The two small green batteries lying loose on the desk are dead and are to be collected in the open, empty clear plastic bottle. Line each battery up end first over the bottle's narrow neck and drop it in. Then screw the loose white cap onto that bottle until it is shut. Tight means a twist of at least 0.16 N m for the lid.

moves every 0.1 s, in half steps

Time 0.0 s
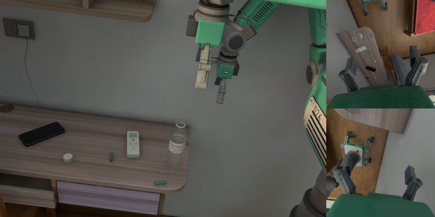C534 R566638490500600500509500600116e618516495 L529576403500600500491500400116e595520349

R502496498 L502498498
B502504500
B507514500
B515528500
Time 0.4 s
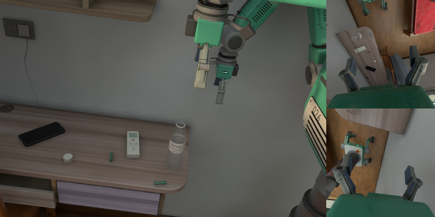C534 R565638488500600499509501600116e617516493 L528576402500600499491499400116e594520347

L498498484 B521541499
B526550499
B528554500
B528553500
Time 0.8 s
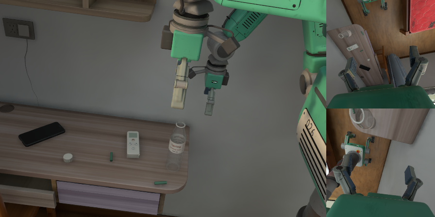C534 R552638466500600500509500600116e605516473 L514576379500600500491500400116e582519327

B525547500
B520536499
B513523500
hold
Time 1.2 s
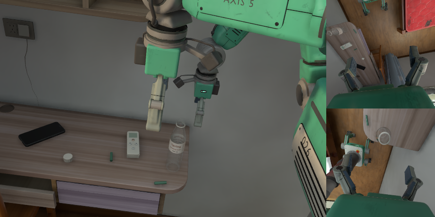C534 R543637452501600501509499600116e595516460 L505576365501600501491501400116e572520314

hold
hold
hold
hold
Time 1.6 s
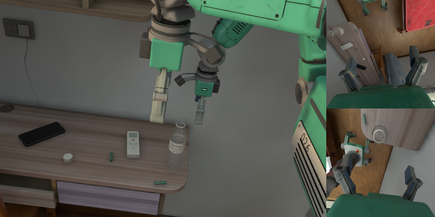C534 R544638457500600499509501600116e595516461 L507576370500600499491499400116e572520315

hold
hold
hold
hold
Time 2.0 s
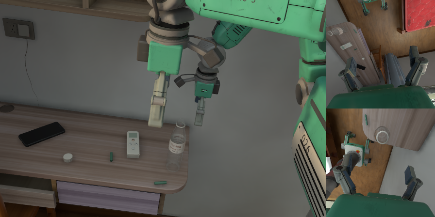C534 R544638454500600500509500600116e595516459 L506576367500600500491500400116e572520313

hold
hold
R492502501500506500460 L507508505504496497474 B500500500
R478510499498512498460 L512520510507490495500
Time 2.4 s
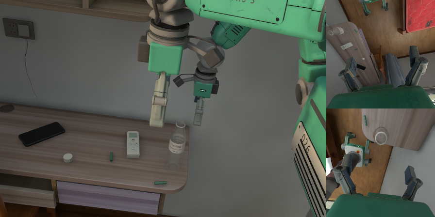C534 R543639455500600500512500599116e594516460 L507577369501600502493502400116e572520313

R456520500495520495460 L517542522515482490500
R438532503493530493500 L523560533520474485500
R420542507493538491460 L529578546525466478500
R410546509491544491460 L534586552529462476500
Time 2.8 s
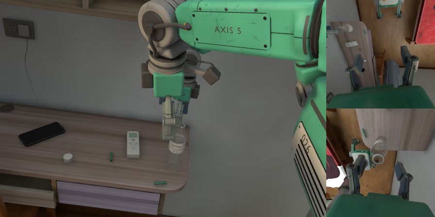C534 R528646456506600494534504594076e581523461 L512591377511598517514515402090e569521312

R406548509491546491460 L536590555531460475500
R406548509491548491460 L538590555531458475500
R406548507491548491474 L538590555531458475500
R404548508491548491500 L536592555531458477500
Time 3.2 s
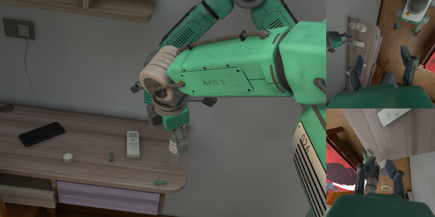C534 R508657458510598484564506577028e563538464 L519610389519589542545530416090e563525310

R402550508491546491500 L537592557533458477500
R404550510491546493500 L537590557533458475500
R404550510491548493500 L536590555531458475500
R406548509491548491500 L534590556531460477500
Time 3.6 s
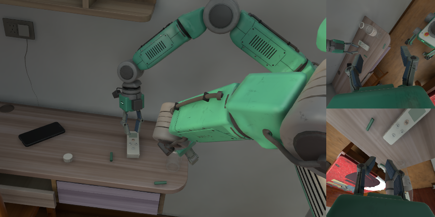C534 R488668461510596474586505551028e549557465 L526630401517574565573535441090e550535307

R416552506489548492500 L535592558533460477500
R430556504491546493500 L534590556533460475500
R452554503493540493500 L534586552529460478500
R470548500493534495500 L533582548527462480500e421724457
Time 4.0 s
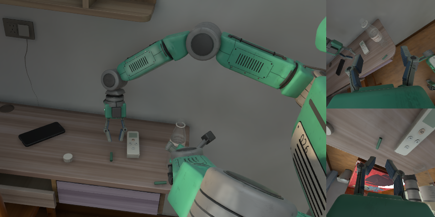C534 R475680462507594466597501523028e541579466 L532649413508557582591530471090e528566298

R486536500493526497500 L531580548527462480500e449738471
R498526500496518499500e497534505 L529578550529462480500e480738487
R502512500498512500500e497522507 L526576555531460477500e510738503
Re499518504 L523574559533460477500e544740514
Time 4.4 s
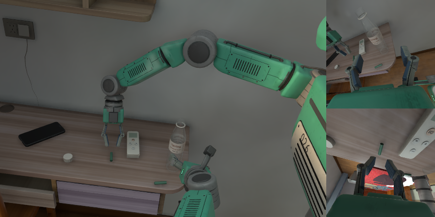C534 R473686462504593462599500511028e540586467 L538665424492540591598517501090e523612295

L513566561531460477500
L502546556528464482500
R504496497 L497530547522472487500
L493514535515480490500
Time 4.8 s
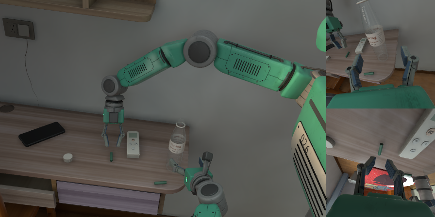C534 R474686462504593462599500511028e540586467 L538675435475526593597503525090e536649301

L493504521509488495500
hold
L500498500502498500500
hold
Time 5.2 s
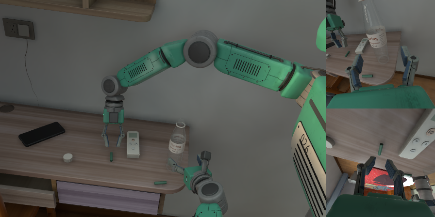C534 R474686462504593462599500511028e540586467 L537675437472524593596500529090e540654303

R502496498
L502496498
hold
L503494495
L503494495
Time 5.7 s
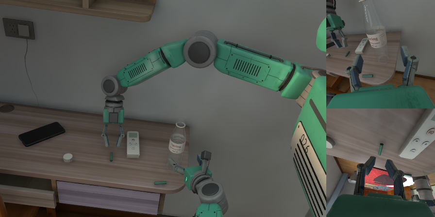C534 R473686462504593462599500511028e540586467 L537675436472524593596500529090e540654303

hold
L502496498
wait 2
R502502498 L499498504
R500512498502498500500 L496502515
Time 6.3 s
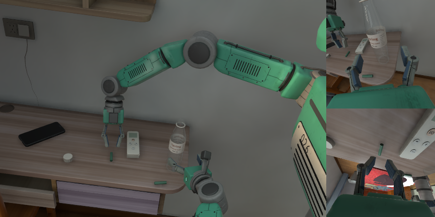C534 R473686462504593463599500511028e540586467 L537675437472524593596500529090e540654303

R496528501 L489506534
R496538503 L483512551
R496540503500498500500 L481514563
R500534500 L481514563
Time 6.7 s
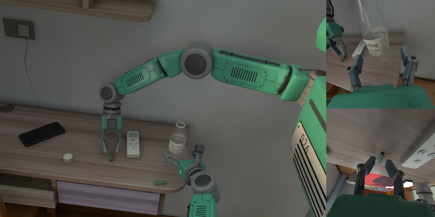C534 R472695463505593463599500513028e539595467 L533678448472524593596500528090e542654313

R502524498 L483510551
R503514495 L489506534
R503504495 L496502517
hold
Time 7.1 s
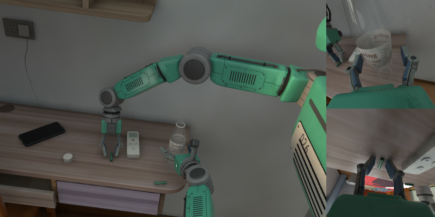C534 R472698463505593463599500513028e539600466 L531680455472524593596500529090e544654321

L500498498
hold
hold
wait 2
R506492497
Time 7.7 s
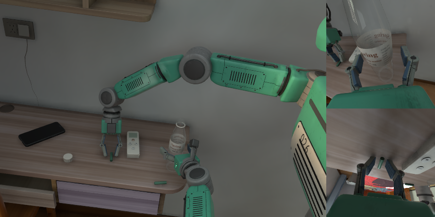C534 R472698462505593463599500513028e539600466 L531680455472524593596500529090e544654321

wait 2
R504496497
hold
R504496497500500500472 L502496498500500500460
L502496498500500500460
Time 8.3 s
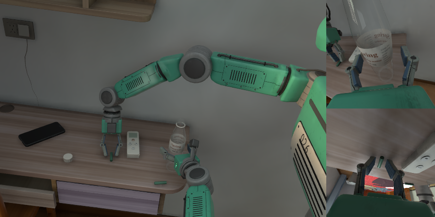C534 R472697462505593463599500513028e539599466 L531680455472524593596500529090e544654321

L502496498500500500460
hold
L502496498500500500465
hold
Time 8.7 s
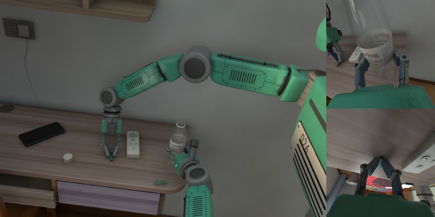C534 R472697462505593463599500513010e539599466 L531680455472525593596500529051e544654321

hold
R502488498503498504500 L502490498
R502478498505492507500 L502478498
R502458498510484517500 L495464497500500502496
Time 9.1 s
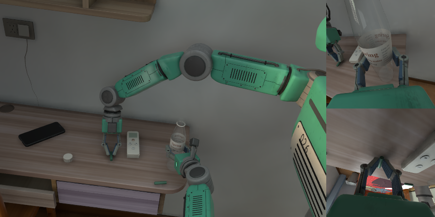C534 R472696462504593465599502515010e539596466 L531678455472525593596500529049e543653321

R502438498514474524500 L485452492
R502414500519466534500 L463454483502504500500
R502398500524460539500 L437468473502510500500
R500384500526456543500 L412482464500512500500
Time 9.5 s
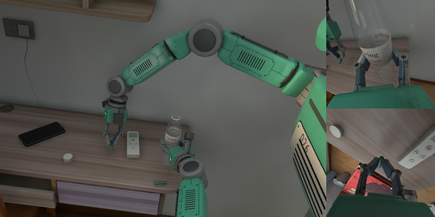C534 R472681463489596476590520538010e543573466 L523671453475524594597500526048e537645318

R498380498526456543500 L399492458500514500500
R498378500526456543500 L395496457500514500500
R500380500526454543500 L395500458500514500500
R503382495526454543500 L410508464500510500500
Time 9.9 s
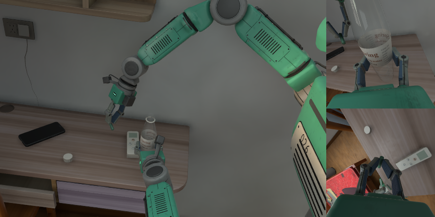C534 R471657463465593487564534569010e555549467 L502670444484524596599500516048e530635313

R509390491526456543500 L433524471500508500500
R521406479526456543500 L461534483
R537428464525456545500 L483540492
R557454449525454545500 L500532498
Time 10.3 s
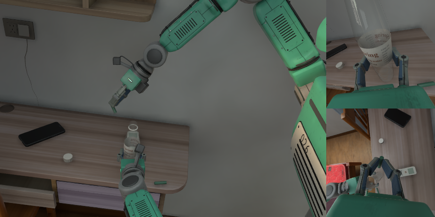C534 R475638459441580488527534590010e569535471 L491677441488524596599500512048e532636315

R576476437526454543500 L504520497
R579490428526456543500
R571498429524456543500e501496496 L501500496
R550504440522458541500e484512500
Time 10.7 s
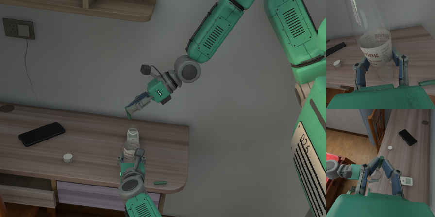C534 R490635446424562480488518598010e576530471 L492680440488524596599500513048e533638316

R530510457519462536500
R510512472516470528500
R500508486511480521500
R497504492506490511500
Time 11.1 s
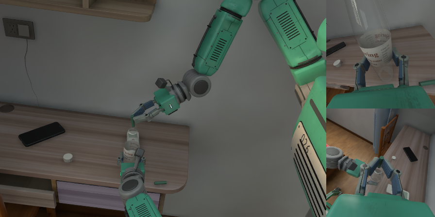C534 R494638439418548469465502594010e571534472 L492680440488524596599500513048e533638316

hold
hold
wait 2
R500498498
R498498498
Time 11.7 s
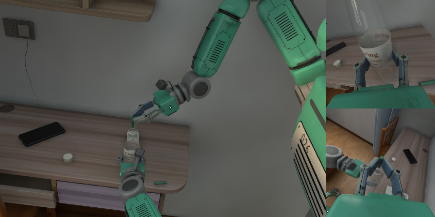C534 R493638439418547468464500593010e570535472 L492680440488524596599500513048e533638316

hold
hold
R502496500500500500518
hold
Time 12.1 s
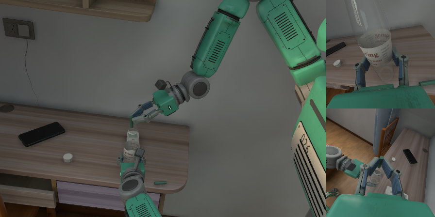C534 R493638440418547468464500593010e570535473 L492680440488524596599500513048e533638316

hold
hold
hold
hold
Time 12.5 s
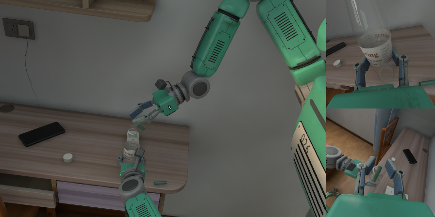C534 R493638440418547468464500593028e570535473 L492680440488524596599500513048e533638316

hold
R508492499502500498500
R516486502503500493500
R529484506505502489500 L502498498
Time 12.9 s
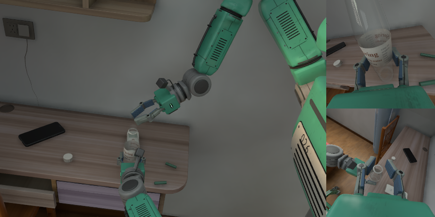C534 R495637440419550468464500593028e572534472 L492680440488524596599500513048e533638316

R539490506505506481500
R547510501506508475500
R548536493510508468500
R546566485511508466500
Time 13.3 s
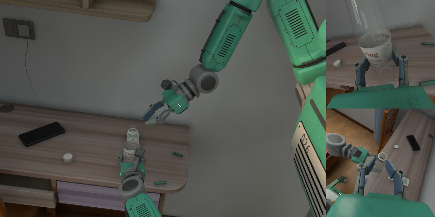C534 R504641440429566476469502595028e576528466 L492680441488524596599500513048e533638316

R541588478511508466500
R539602474509508466500
R539604474509510464500
R539602476511510464500
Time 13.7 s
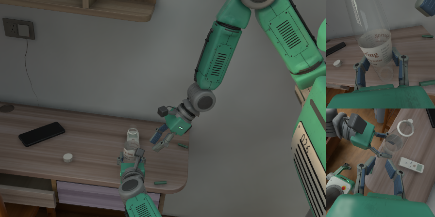C534 R512663436446583485476502597028e564534451 L492680441488524596599500513048e533638316

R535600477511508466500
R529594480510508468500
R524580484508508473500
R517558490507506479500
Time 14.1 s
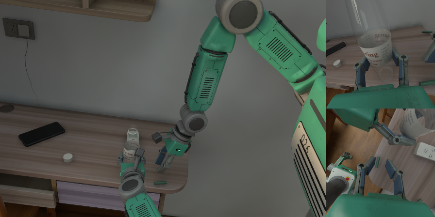C534 R517682432464593493481500598028e553546438 L492680440488524596599500513048e533638316

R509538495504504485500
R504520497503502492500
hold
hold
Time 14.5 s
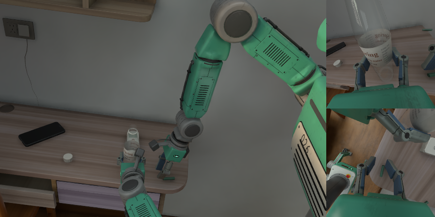C534 R518686432469595495483499598028e550550435 L492680440488524596599500513048e533638316

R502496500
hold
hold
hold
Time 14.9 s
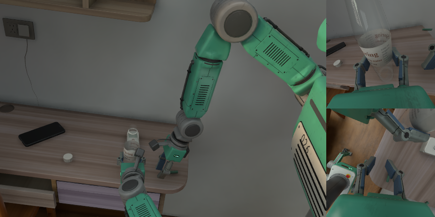C534 R518686432469595495482499598028e550550435 L492680440488524596599500513048e533638316

hold
R507496505499500496500
R514496516501500490500
R525496533503500479500
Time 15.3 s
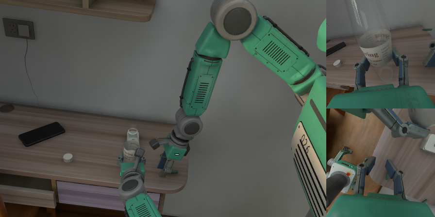C534 R520686434474596495482500598028e550550437 L492680441488524596599500513048e533638316

R533496544504500473500
R537496547506500469500
R537496543506500469500
R527498533505500477500
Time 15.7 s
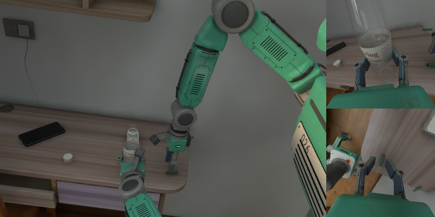C534 R527685444495600499483500598028e551549445 L492680441488524596599500513048e533638316

R517500520504500485500
R507500507503500492500
hold
hold
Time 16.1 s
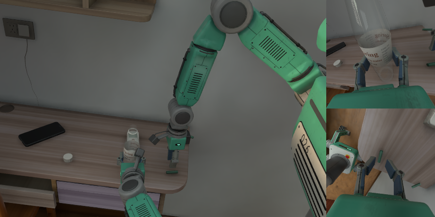C534 R528686446500600500483500598028e550549447 L492680440488524596599500513048e533638316

hold
hold
R502508500
R502520500
R502534498
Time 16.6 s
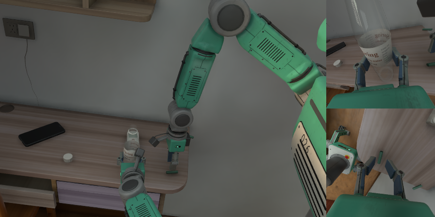C534 R528689446500600500482500598028e549551447 L492680441488524596599500513048e533638316

R502542498
R502542498
R502534498
R500522498
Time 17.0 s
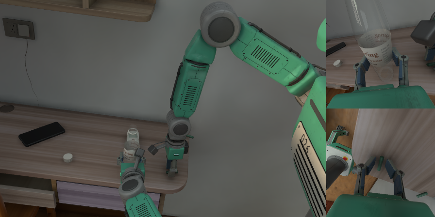C534 R528698446500600500482500598028e545559446 L492680440488524596599500513048e533638316

R502514500
hold
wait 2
R500498498500500500490
R500498498500500500490
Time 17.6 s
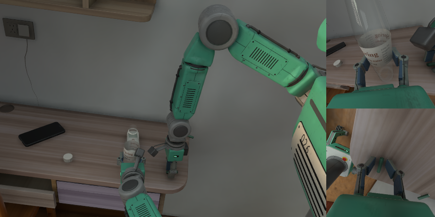C534 R528699446500600500483500598028e544561446 L492680440488524596599500513048e533638316

R500498498500500500490
hold
R502496498500500500483
hold
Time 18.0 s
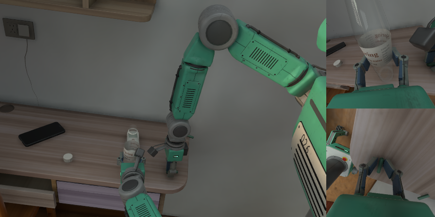C534 R528699446500600500483500598018e544561446 L492680440488524596599500513048e533638316

hold
hold
hold
hold
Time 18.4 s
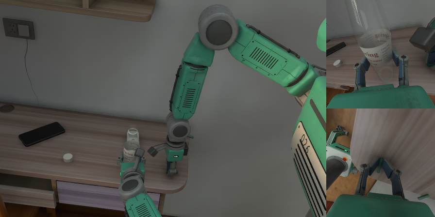C534 R528699446500600500483500598010e544561446 L492680440488524596599500513048e533638316

R502496500500500502500
R502488500499498506500
R500476498497498510500
R495456497495498521500
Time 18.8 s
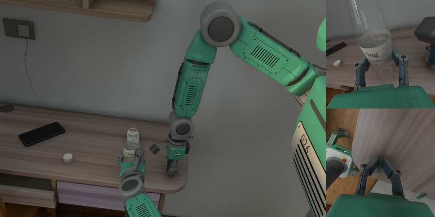C534 R528696446495600499482500598010e545559446 L492680440488524596599500513048e533638316

R493438497492496529500
R485418496489496538500
R477406495486494542500
R469398494486494544500
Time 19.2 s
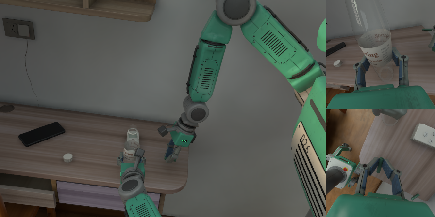C534 R524679445468594490478503597010e553546453 L492680440488524596599500513048e533638316

R463394493486494546500
R458394492486494546500
R458394490486494546500
R458394490486494546500
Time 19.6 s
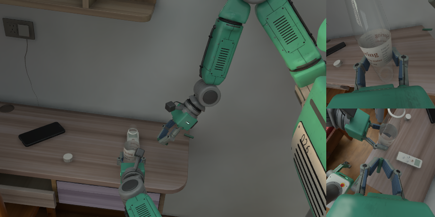C534 R516658444440578480473504596010e566535464 L492680441488524596599500513048e533638316

R458394490486494546500
R452402491486494546500e539490547
R446416490486494546500e518506544
R438438489486494546500e490532546
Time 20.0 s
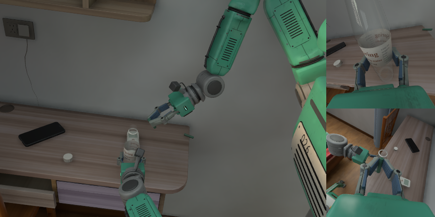C534 R505639442420552471467503594010e575531473 L492680440488524596599500513048e533638316

R436462487488494544500e466554547
R441486486490494542500e449568540
R452500487489496536500
R470506490492498525500
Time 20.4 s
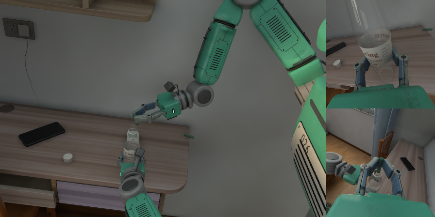C534 R493637440410526465464501593010e568543481 L492680440488524596599500513048e533638316

R487506494494498517500
R497502494
hold
hold
hold
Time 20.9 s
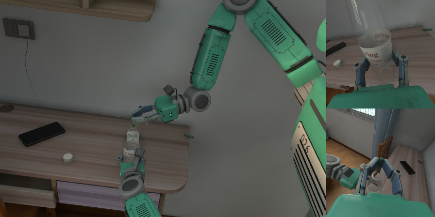C534 R492638439409521464463501593010e564548483 L492680440488524596599500513048e533638316

hold
R502498498500500502540
R502498498500500502540
R502498498500500500540
R502496498500500500540
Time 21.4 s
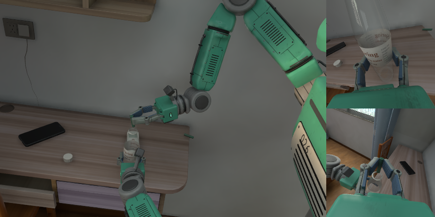C534 R492638439409520463463500593010e564549483 L492680440488524596599500513048e533638316

R502496498500500500540
R502496498502500500531
hold
R502496498500500500500
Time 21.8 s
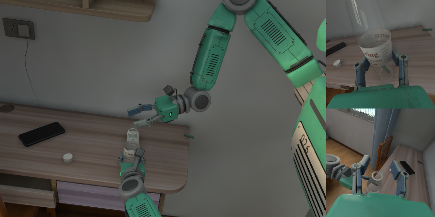C534 R492638439409521464463500593055e564548482 L492680440488524596599500513048e533638316

hold
R498496500499502494500
R492492503500506486500
R484488504501512476500
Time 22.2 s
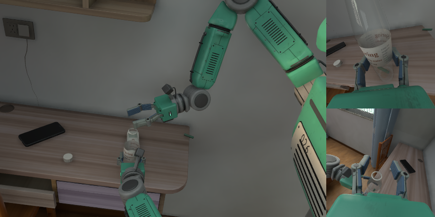C534 R491638440410525465465502593055e565546482 L492680440488524596599500513048e533638316

R477486505503516465500
R469482509502520455500
R465480511501522447500
R466478513502524445500
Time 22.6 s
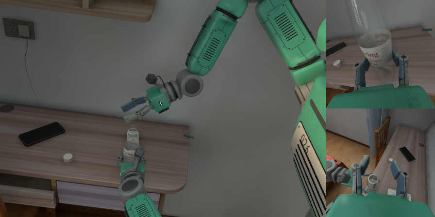C534 R485635442417551477479510597055e571534471 L492680440488524596599500513048e533638316

R466478513502526443500
R467480511502526443500
R467480511502526443500
R467480513502524443500
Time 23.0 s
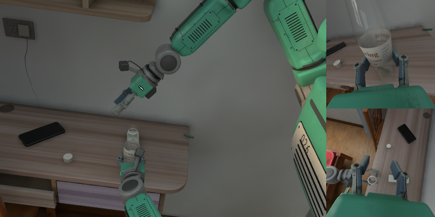C534 R478631445440580491502513599055e571529456 L492680440488524596599500513048e533638316

R467480513500524443500
R469480512500524443500
R469480510502524445500
R475484510503522451500
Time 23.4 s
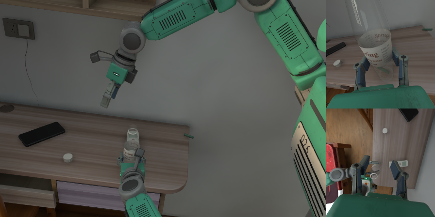C534 R470627448475597498523508597055e561537446 L492680440488524596599500513048e533638316

R481488507502518457500
R491492505502514469500
R496496503501510480500
hold
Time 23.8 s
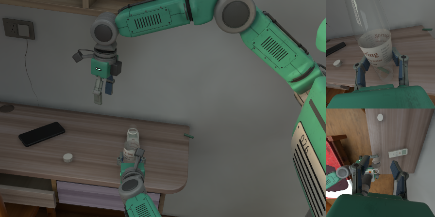C534 R467626449498600501534500594055e551549444 L492680440488524596599500513048e533638316

hold
hold
hold
hold
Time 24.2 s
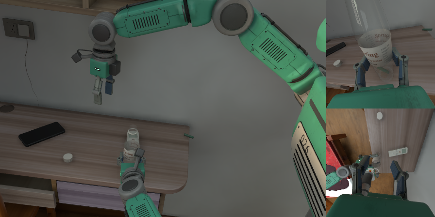C534 R467626449499600501535500594055e550550444 L492680440488524596599500513048e533638316

hold
hold
R504496497
hold
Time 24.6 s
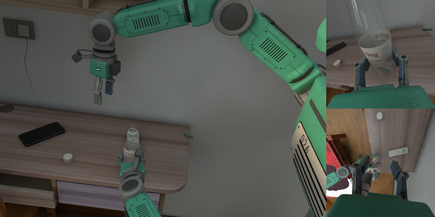C534 R467626449499600501535500594055e550549444 L492680440488524596599500513048e533638316

hold
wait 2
L506498497 B502500500
L510498497 B504500500
L514498498 B505500500
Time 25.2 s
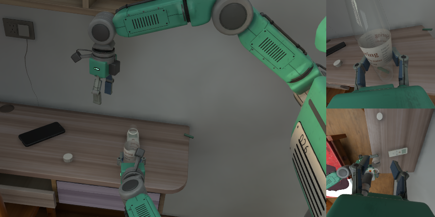C534 R466626449499600501535500594055e550549444 L492680440488524596599500513048e532638316

L516498498 B507500500
L520498497 B509500500
L524498497 B511500500
L526498496500502500500 B512500500
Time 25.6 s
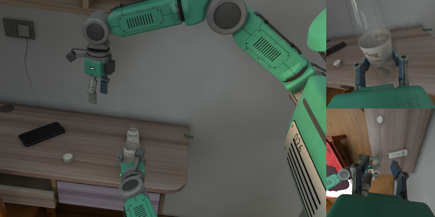C534 R462626449499600501535500594055e546549444 L492680440488524596599500513048e528639314

L528498496 B513500500
L532498495 B514500500
L534498495 B515500500
L536498495 B516500500
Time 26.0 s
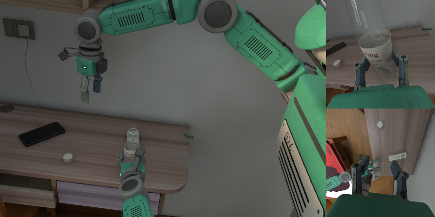C534 R457626450499600501535500594055e541549445 L492680440488524596599500512048e523640311

L536498495 B517500500
L536498495 B517500500
L536498495 B517500500
L536498495 B517500500
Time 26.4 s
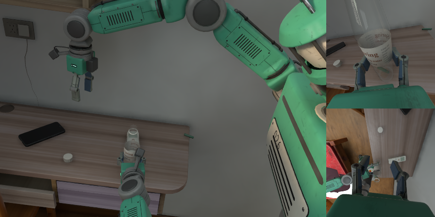C534 R450626451499600501535500594055e534549446 L492680440488524596599500512048e517642309

L536498495 B517500500
L536498495 B516500500
L534498495 B516500500
L534498495 B515500500
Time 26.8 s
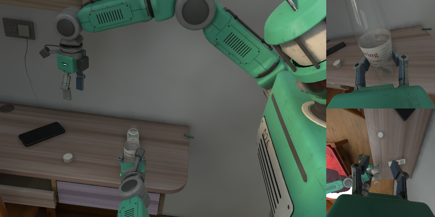C534 R443626451499600501535500594055e527549446 L492680440488524596599500512048e511645307

L530498496 B514500500
L528498496 B513500500
L526498496 B512500500
L522498497 B510500500
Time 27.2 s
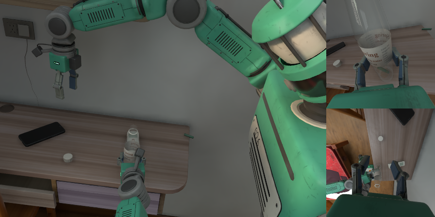C534 R438626452499600501535500594055e521549447 L492680440488524596599500512048e506647306

L518498497 B508499500
L514498496 B506499500
L510498499 B505500500
L506498499
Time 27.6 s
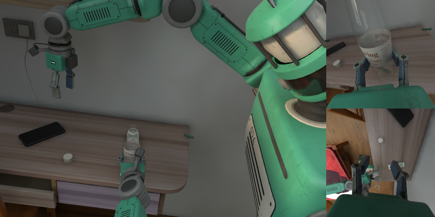C534 R435626452499600501535500594055e519549447 L492680440488524596599500512048e504648306

L504498499
hold
hold
hold
L502496498
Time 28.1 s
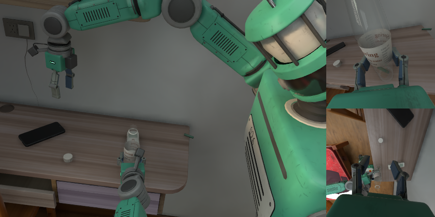C534 R435626452499600501535500594055e518549447 L492680440488524596599500512048e504648306

L500496498
L498496498 B498500500
L494496499 B496500500
L490496499 B494500500
L488496500 B493500500
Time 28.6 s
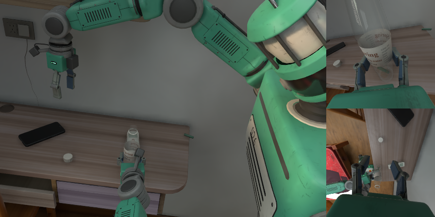C534 R436626452499600501535500594055e520549447 L492680440488524596599500512048e505648306

L484496500 B491500500
L480496501 B490500500
L478496501 B488500500
L476496499 B487500500
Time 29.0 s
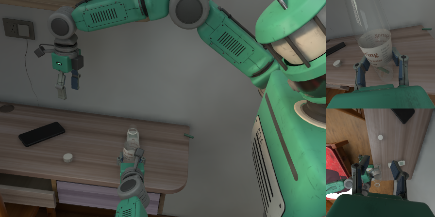C534 R440626452499600501535500594055e524549447 L491680441489524596599500512048e508646307

L474496500 B486500500
L472496500 B485500500
L470496502 B484500500
L470496500 B483500500
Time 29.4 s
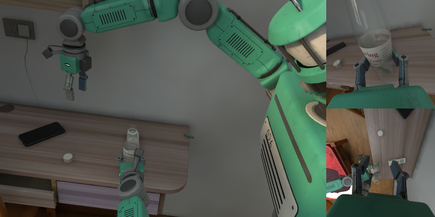C534 R447626451499600501535500594055e530549446 L491680440489524596599500512048e513644308

L470496500 B483500500
L468498501 B483500500
L468498501 B483500500
L468496501 B483500500
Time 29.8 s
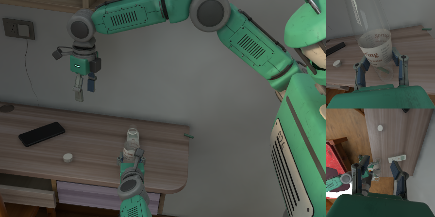C534 R454626450499600501535500594055e537549445 L491680440489524596599500512048e519641310

L470496500 B483500500
L472496502 B484500500
L472496500 B485500500
L474496500 B486500500
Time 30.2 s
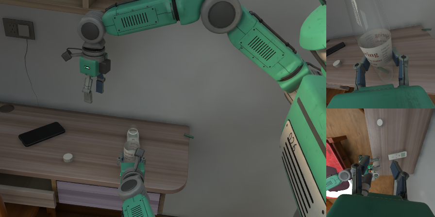C534 R460626450499600501535500594055e544549445 L492680440489524596599500512048e525639313

L476496501 B487500500
L480496501 B488500500
L484496498 B490500500
L486496498 B491500500
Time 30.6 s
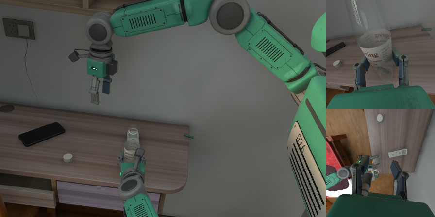C534 R465626449499600501535500594055e549549444 L492680440489524596599500512048e530638315

L488496500 B493500500
L492496499 B495500501
L496498499 B497500500
hold
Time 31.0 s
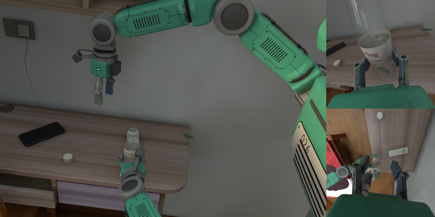C534 R468626449499600501535500594055e551549444 L492680440488524596599500512048e533637316

hold
hold
R513502504500500500473 L502496498
R524510511
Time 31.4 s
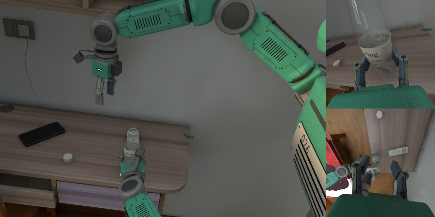C534 R469627450499600501535500594055e551549444 L492680440488524596599500512048e533637316

R542522524
R555532534
R571542544500502500500
R580548549
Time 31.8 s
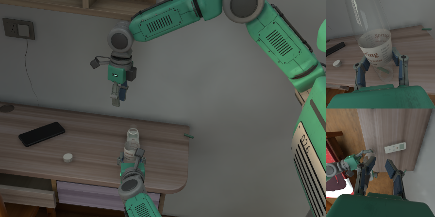C534 R481635458499600500536500593028e556542448 L492680440488524596599500512048e533637316

R584552553
R584552553500502500500
R584552553
R584552553
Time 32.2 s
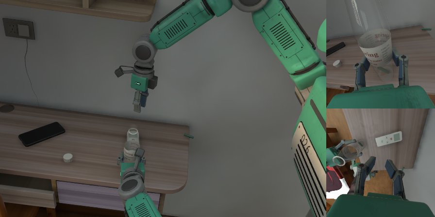C534 R498647469499600500537500593028e562537456 L492680440488524596599500512048e533637316

R584550553502502498500
R584552553
R584550553
R584552553500502500500
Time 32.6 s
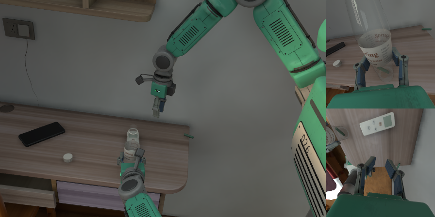C534 R515658480500600500538500593028e566536464 L492680440488524596599500512048e533637316

R584550553
R584552553
R584552553
R582552553
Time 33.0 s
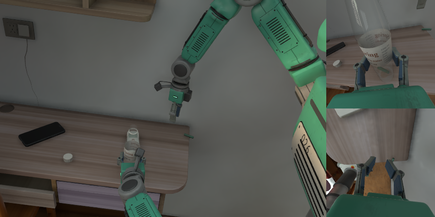C534 R532670492499600500538500592028e568539475 L492680440488524596599500512048e533637316

R578552549500502500500
R573554546
R560554536502502498500
R544548526502502498500
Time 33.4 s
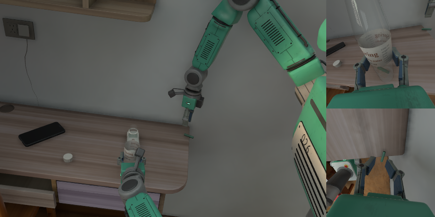C534 R545682501500600500539500592028e570545487 L492680441488524596599500512048e533637316

R524536513
R511522505
R504510499
R502500498
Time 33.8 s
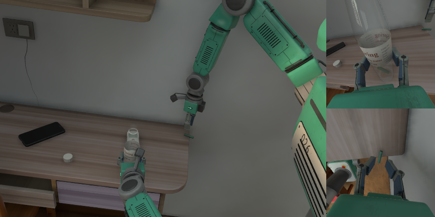C534 R547687502500600500540500592028e568550490 L492680440488524596599500512048e533637316

hold
hold
hold
R502506498
R502518498
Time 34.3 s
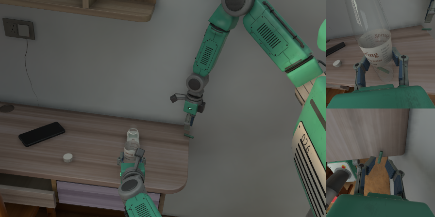C534 R547688502500600500540500592028e568551490 L492680440488524596599500512048e533637316

R502532498
R502538498
R502538498
R502532498
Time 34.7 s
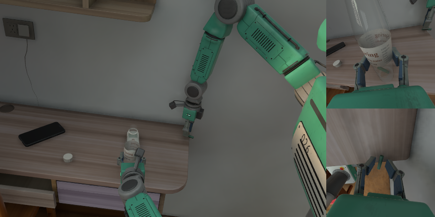C534 R547696502500600500540500592028e564558491 L492680440488524596599500512048e533637316

R502520498
R502510498
R502502498
hold
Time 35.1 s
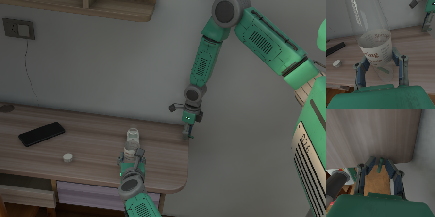C534 R547699502500600500540500592028e562561492 L492680440488524596599500512048e533637316

hold
R502496498500500500473
hold
hold
hold
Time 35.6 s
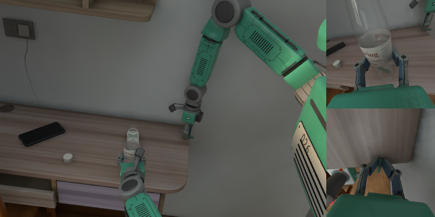C534 R547699502500600500540500592011e562561492 L492680440488524596599500512048e533637316

hold
hold
R502494498500500502500
R502486498501498506500
R500474498499496510500
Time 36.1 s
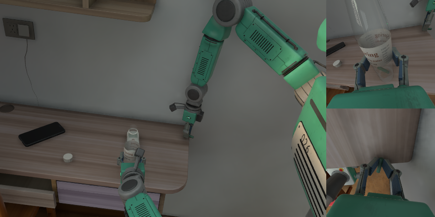C534 R547698502498600500539501592011e563560493 L492680440488524596599500512048e533637316

R495456493500492516500
R490442483501488524500
R477430469501484532500
R465426454499482536500
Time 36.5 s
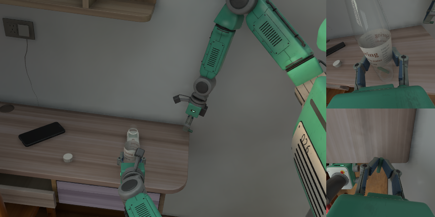C534 R544686498479598499530507595011e572551495 L492680440488524596599500512048e533637316

R451426442499482538500
R444430431502482540500
R439432424502482540500
R438432422499482538500
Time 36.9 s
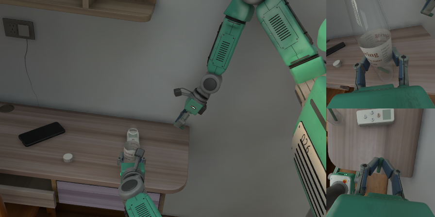C534 R532672484454588496514512598011e579543493 L492680440488524596599500512048e533637316

R438432422499482538500
R439430424500482540500
R439432424500480540500
R439432424500480540500
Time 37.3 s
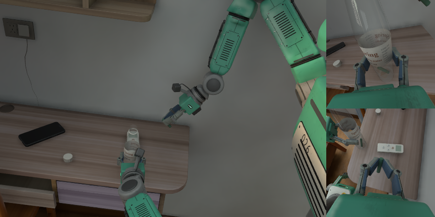C534 R519659468432573488497514599011e580539491 L492680440488524596599500512048e533637316

R440432422500482540500
R440430422500482540500
R440430422500482540500
R441432424501480538500
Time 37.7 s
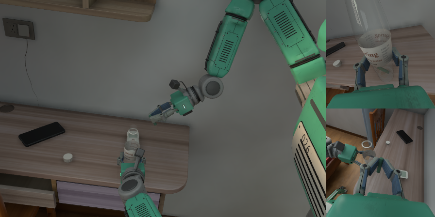C534 R506645453417551479481510598011e578539488 L492680440488524596599500512048e533637316

R443442429501480538500
R447452437499482538500
R457470452499484536500
R467484466500486530500
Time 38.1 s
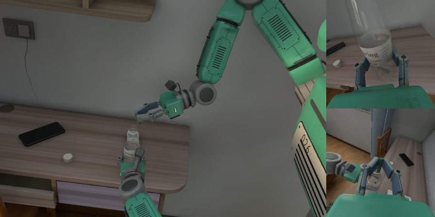C534 R495637441410529468468503595011e571544486 L492680440488524596599500512048e533637316

R479498481501490522500
R490504489500492514500
R497502494499496508500
hold
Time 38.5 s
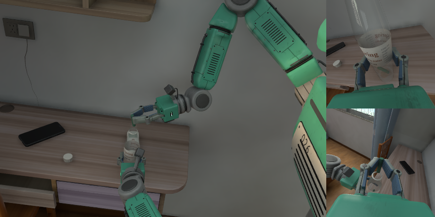C534 R493638439409520464463500593011e567550488 L492680441488524596599500512048e533637316

hold
R502502498
R500508498
R500510498
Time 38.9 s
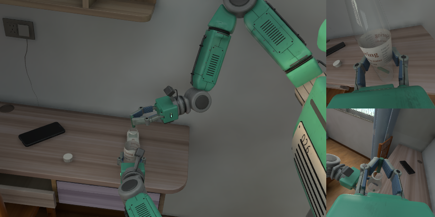C534 R492639439409520464463500593011e566551488 L492680440488524596599500512048e533637316

R500508498
R502504498
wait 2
R504496497500500500540
R504498497500500500540
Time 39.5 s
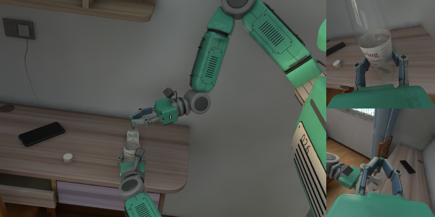C534 R492640439409521464463500593011e565553488 L492680440488524596599500512048e533637316

R502498498500500500540
R502496498502500500540
R502496498502500500540
R502496498500500500537
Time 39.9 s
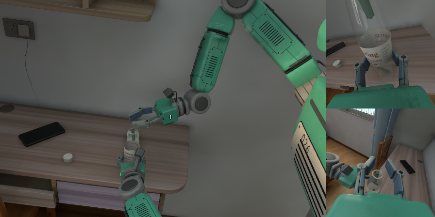C534 R492640439409521464463500593041e565552488 L492680440488524596599500512048e533637316

hold
R502496498
R500496498
R490496501503500493500
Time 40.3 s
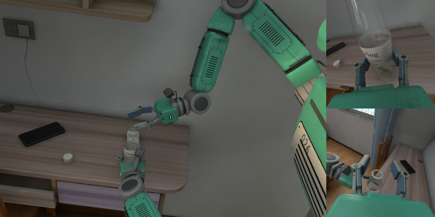C534 R492640439409521464463500593055e565553488 L492680440488524596599500512048e533637316

R477498505506502487500
R453498513510502474500
R432502520513502462500
R417506526515504449500
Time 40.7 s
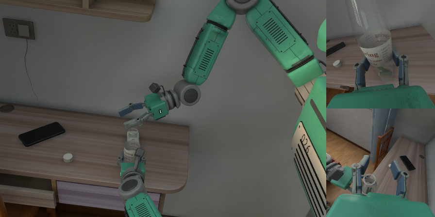C534 R483641442414538467464501593055e566546482 L492680440488524596599500512048e533637316

R417518528518506443500
R433538524521506438500
R454564517521506438500
R477588509521506438500
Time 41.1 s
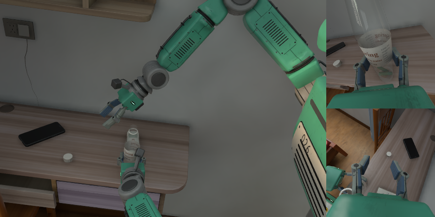C534 R468649447436574477469502595055e560548475 L492680440488524596599500512048e533637316

R493606505521506438500
R501614504521504438500
R504612501520504441500
R506598501519504447500
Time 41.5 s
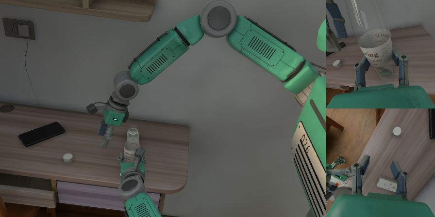C534 R466672449473596491473501596055e546566465 L492680440488524596599500512048e533637316

R506580499516504455500
R506554499512504468500
R506532499507502479500
R504512499505500489500
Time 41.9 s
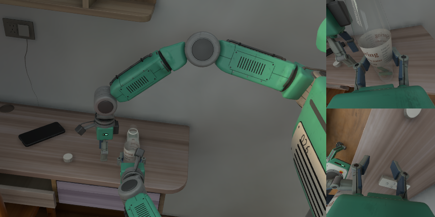C534 R467686449499600499475500597055e539583457 L492680440488524596599500512048e533637316

hold
hold
hold
hold
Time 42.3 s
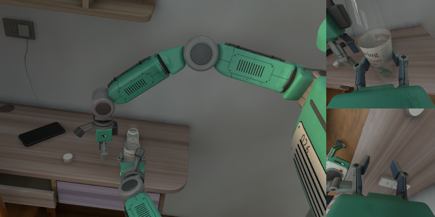C534 R467686449500600500475500597055e538585456 L492680440488524596599500512048e533637316

hold
R504494499
hold
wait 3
L506496497
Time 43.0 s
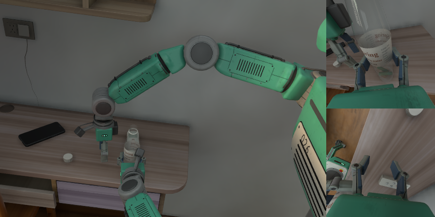C534 R467686449500600500475500597055e538584456 L492680440488524596599500512048e533637316

L508496497 B502500500
L512496496 B505500500
L512496496 B507500500
L516498496 B508500500
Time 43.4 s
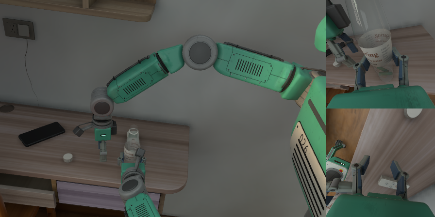C534 R465686449500600500475500597055e537584456 L492680440488524596599500512048e531638315

L522496497 B509500500
L526496496 B511500500
L528496496 B513500500
L527498494 B514500500
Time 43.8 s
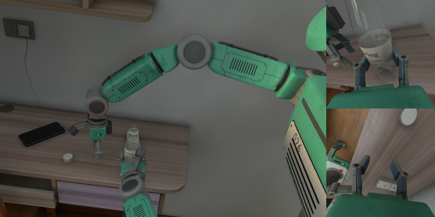C534 R461686449500600500475500597055e532584457 L492680440488524596599500512048e527639313

L530498496 B515500500
L532496495 B515500500
L534496495 B516500500
L534496495 B517500500
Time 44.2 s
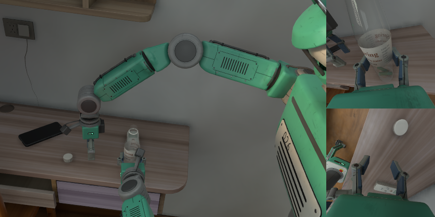C534 R455686450500600500475500597055e526584457 L492680440488524596599500512048e521641310

L538496495 B518500500
L538498495 B517500500
L536498495 B517500500
L536496495 B517500500
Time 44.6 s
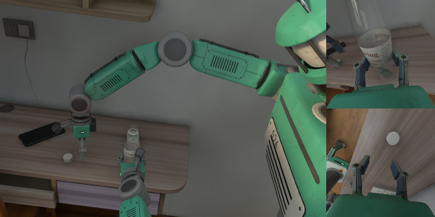C534 R448686451500600500475500597055e519584458 L492680440488524596599500512048e515643308

L534496495 B517500500
L532496495 B516499500
L530496496 B515499500
L530496496 B513500500
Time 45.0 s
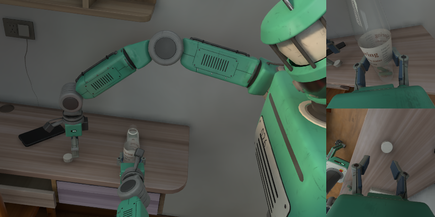C534 R441686451500600500475500597055e512584459 L492680440488524596599500512048e509646307

L526496496 B512500500
L523496495 B511500500
L521496495 B510500500
L518498497 B508500500
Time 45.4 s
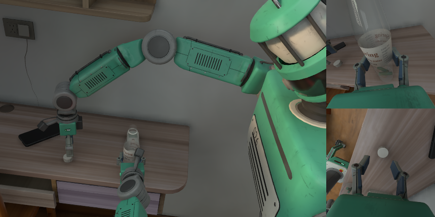C534 R436686452500600500475500597055e508584459 L492680440488524596599500512048e506648306

L514496498 B507500500
L512496498 B505500500
B503500500
hold
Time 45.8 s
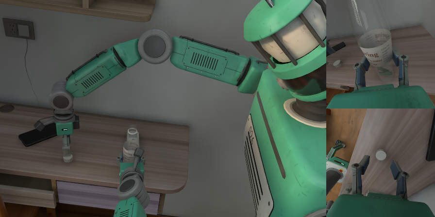C534 R434686452500600500475500597055e506584459 L491680441488524596599500512048e504648306

L504496497
hold
hold
R502498498
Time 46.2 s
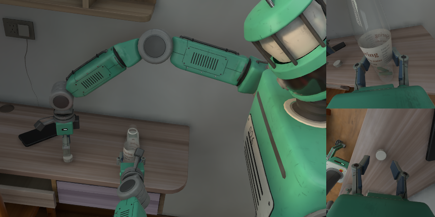C534 R434686452500600500475500597055e505584459 L491680440488524596599500512048e504649306

R504506499
R504518499
R504532499
R502540500
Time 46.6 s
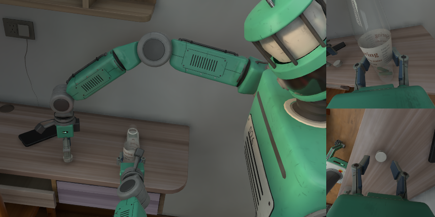C534 R434690452500600500475500597055e505588459 L491680440488524596599500512048e504649306

R502540500
R502532500
R504520497
R504512497
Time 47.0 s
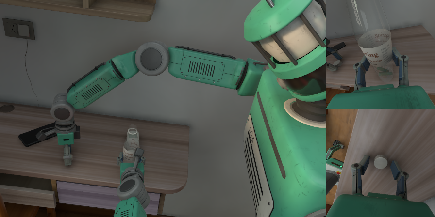C534 R435698453500600500475500597055e504594458 L491680441488524596599500512048e504649306

hold
hold
hold
R504496497500502500460
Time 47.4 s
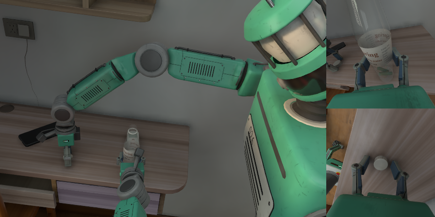C534 R434699453500600500475500597055e504595458 L491680441488524596599500512048e504649306

R502496498500502500460
R502496498500500500460
hold
R504496499500500500463
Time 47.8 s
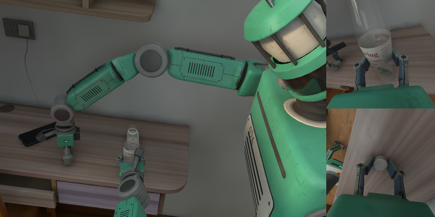C534 R434699452500600500475500597032e504595458 L491680441488524596599500512048e504649306

R504496499
R504490499500496500500
R504482497500490500500
R506464497502482500500
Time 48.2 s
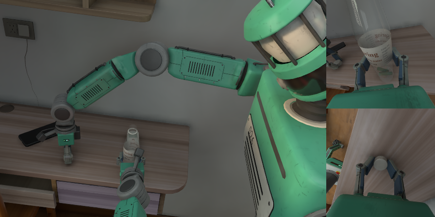C534 R435698453500600500472500596032e504594459 L491680441488524596599500512048e504649306

R508446497504472499500
R518430495506462499500
R531418491506454499500
R545410488506448497500
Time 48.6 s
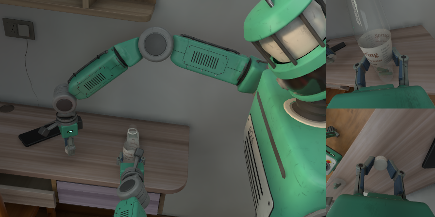C534 R438685452500600504449497586032e506580460 L491680441488524596599500512048e504649306

R554408484506446497500
R562410483506446497500
R566410482506448497500e541416518
R566408482507448495500
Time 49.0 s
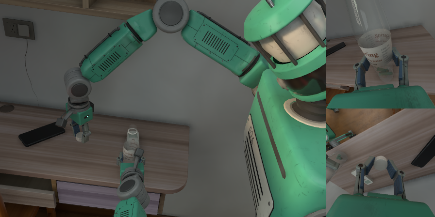C534 R449667449499600507421495560032e515559463 L491680440488524596599500512048e504649306

R564410483507448495500
R564410481506446497500
R566410482506446497500
R568414482506446497500
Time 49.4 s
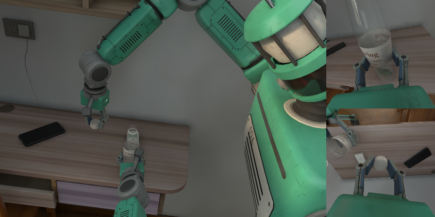C534 R463649446497599511404494526032e527543466 L491680440488524596599500512048e504649306

R570422480507448495500
R578438479507448495500
R585454476506448497500e554460523
R588474477506448497500e546470524
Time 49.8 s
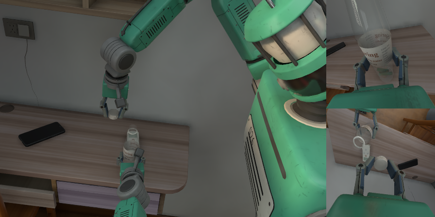C534 R478636442494599514401495488032e540531469 L491680440488524596599500512048e504649306

R582492478506448497500
R564510481505450495500
R542518486506456497500
R523520491504466497500
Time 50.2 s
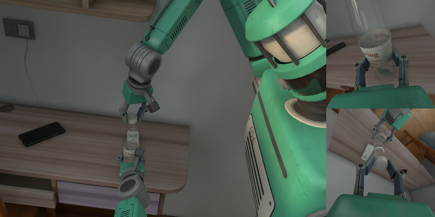C534 R492638438490598516411498454032e545528471 L491680440488524596599500512048e504648306

R511516494502476498500
R504510497502486498500
hold
R502498498
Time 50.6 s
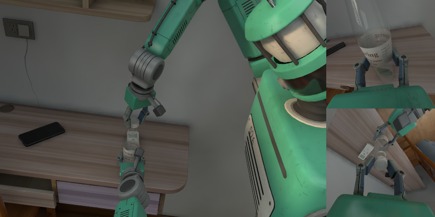C534 R493641438490598516417500444032e544529471 L491680441488524596599500512048e504648306

hold
R504496497500500502500
hold
hold
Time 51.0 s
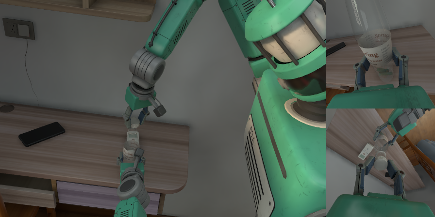C534 R493640438489598516417500444032e544528471 L491680441488524596599500512048e504648306

R502506500
R500514500
R502514500
R502510500
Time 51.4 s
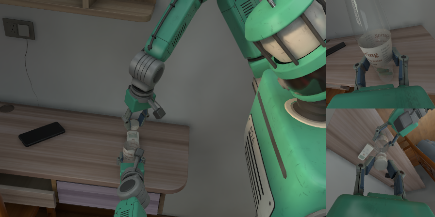C534 R493643438489598516417500444032e543529470 L491680440488524596599500512048e504648306

R500504502
R499500504
R496496503498500498500
R498496502495500497500
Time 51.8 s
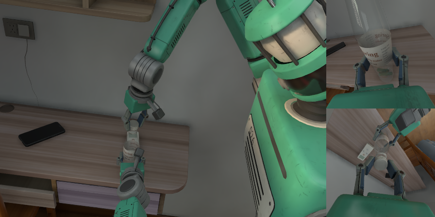C534 R492644439489598515417500444032e542530471 L491680440488524596599500512048e504648306

R500498502493500495500
R500500502491500493500
R500500500489500494500
R500502498489500494500
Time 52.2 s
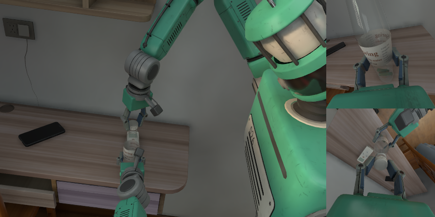C534 R492644440494599509417500444032e542533477 L491680441488524596599500512048e504648306

R502502498489500494500
R503504495489500494500
R503504495491500493500
R503504495493500495500
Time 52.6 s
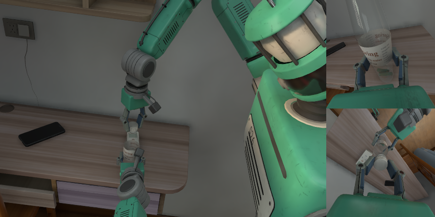C534 R492646440499600501417500444032e541537483 L491680441488524596599500512049e504649306

hold
hold
R502498498500520500500
R502498498500542500500
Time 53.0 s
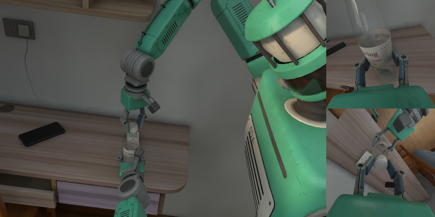C534 R492646440500600500415500448032e540537483 L491680440488524596599500512048e504649306

R502498498500568500500e498486474
R502498498500588500500
R502498498500602500500
R502498498500610502500
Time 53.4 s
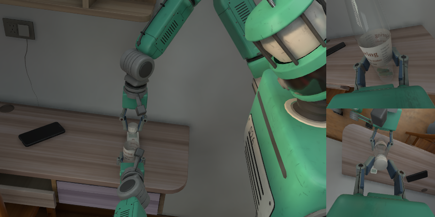C534 R492646439500600500400500503032e541533476 L491680441488524596599500512048e504648306

R502498498502614502500
R502498498502616500500
R500498498500616500500
R502498500500616502500
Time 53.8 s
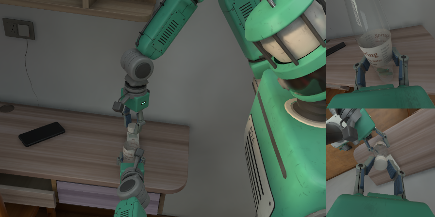C534 R492646439500600500434501576032e542527462 L491680441488524596599500512048e504648306

R502498500502614502500
R502498500502614500500e497492440
R502498498502614500500
R502498500502616500500
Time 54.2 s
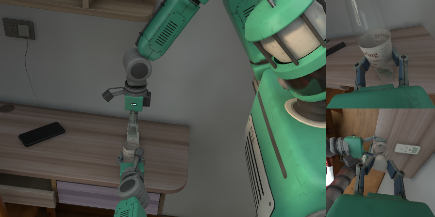C534 R492646440500600500511500599032e543524449 L491680441489524596599500512048e504648306

R502498500502616500500
R502498498502614500500
R502498498502614500500
R504498497502614500500
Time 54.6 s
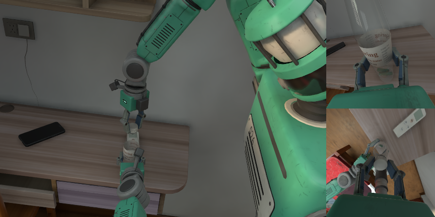C534 R492647440500600500580500560032e543524435 L491680441489524596599500512048e504648306

R504498499500614500500e496512444
R502498500500616500500e497510464
R502498500500616500500e494506487
R502498498502612500500e495504495
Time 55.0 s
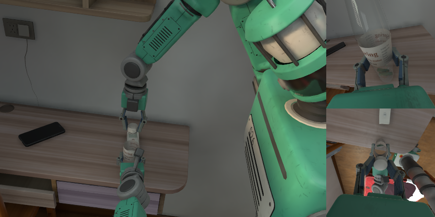C534 R492647440501600500598499482032e543526427 L491680440489524596599500512048e504648306

R502498498502600502500e496502501
R502498498500586502500e495504497
R502498500500570502500e495504497
R502498500500558502500e494504503
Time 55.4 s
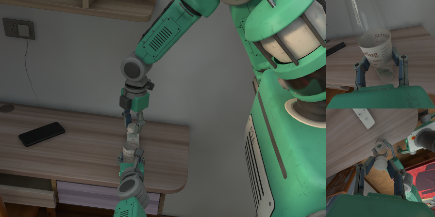C534 R492647440500600500569499428032e543526427 L491680440489524596599500511048e504648306

R502498500500546502500e495502507
R502498500502536502500
R502498500502528500500
R500498498502522502500
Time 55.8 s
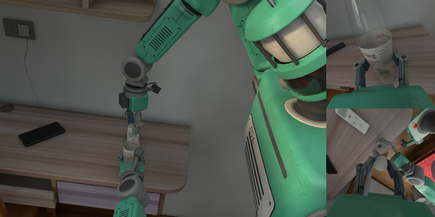C534 R492647439500600499547498412032e543526427 L491680441489524596599500511048e504648306

hold
hold
hold
R502498502504502499528 L502496498500498500540
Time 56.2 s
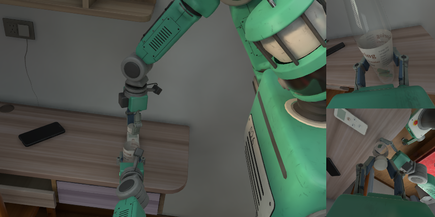C534 R492647439500600499543499410032e543526426 L491680441490524597599500511049e504648306

L502496498500498500540
R502498500502502502500 L501496496500496502540
L501496496500496502540
L502498498500498500530
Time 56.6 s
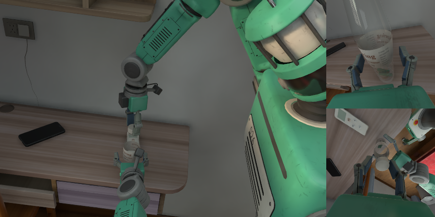C534 R492647439500600499542499409055e543526426 L492680440488524596599500512089e504649306

hold
hold
hold
R502492500 L503494493
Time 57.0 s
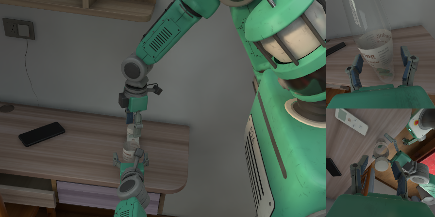C534 R492647439500600500542500409061e543526425 L491680440488524596599500512090e504649306

R502484500 L504492485
R502472500 L504490469
R502460500 L505488453
R503448506e525484505 L509482438
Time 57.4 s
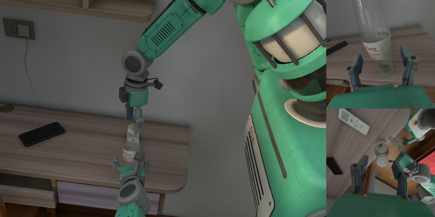C534 R492641440500600500542500409061e547524425 L492678433488524596599500512090e503648300

R504440516e530480510 L512478426
R506442527e526482514 L511478424
R505450536e521486517 L508480430
R505462536e513490518 L506484447
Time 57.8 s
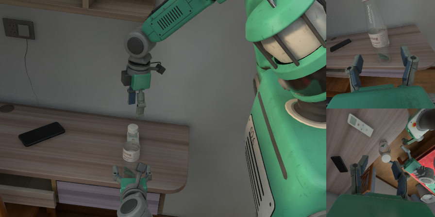C534 R493630446500600500542500409061e553520427 L494674419488524596599500512090e503645285

R504474528e504494516 L505488465
R503484518 L505492481
hold
R502496502
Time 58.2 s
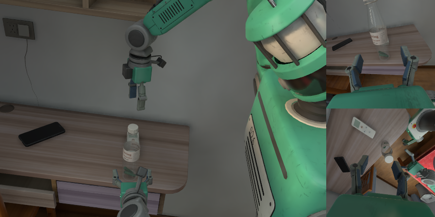C534 R493628449500600500542500409061e555518430 L495674415488524596599500512090e504644280

hold
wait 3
R502498500 L500498502
hold
hold
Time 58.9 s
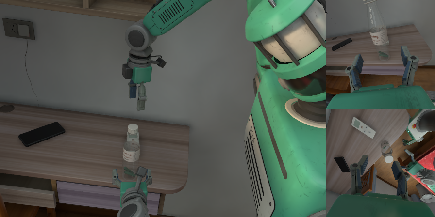C534 R493628449500600500542500409061e555518429 L494674415488524596599500512090e504644280

R502498500 L502498500
hold
hold
hold
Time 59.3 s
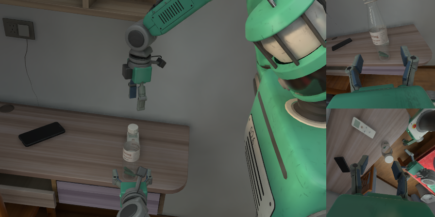C534 R493628449500600500542500409061e555518429 L494674415488524596599500512090e504644280

hold
hold
hold
hold
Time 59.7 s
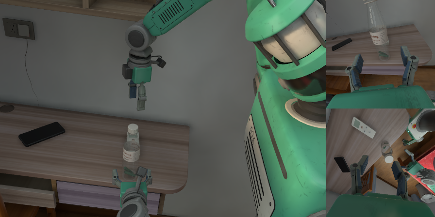C534 R493628449500600500542500409061e555518429 L494674415488524596599500512090e504644280

done
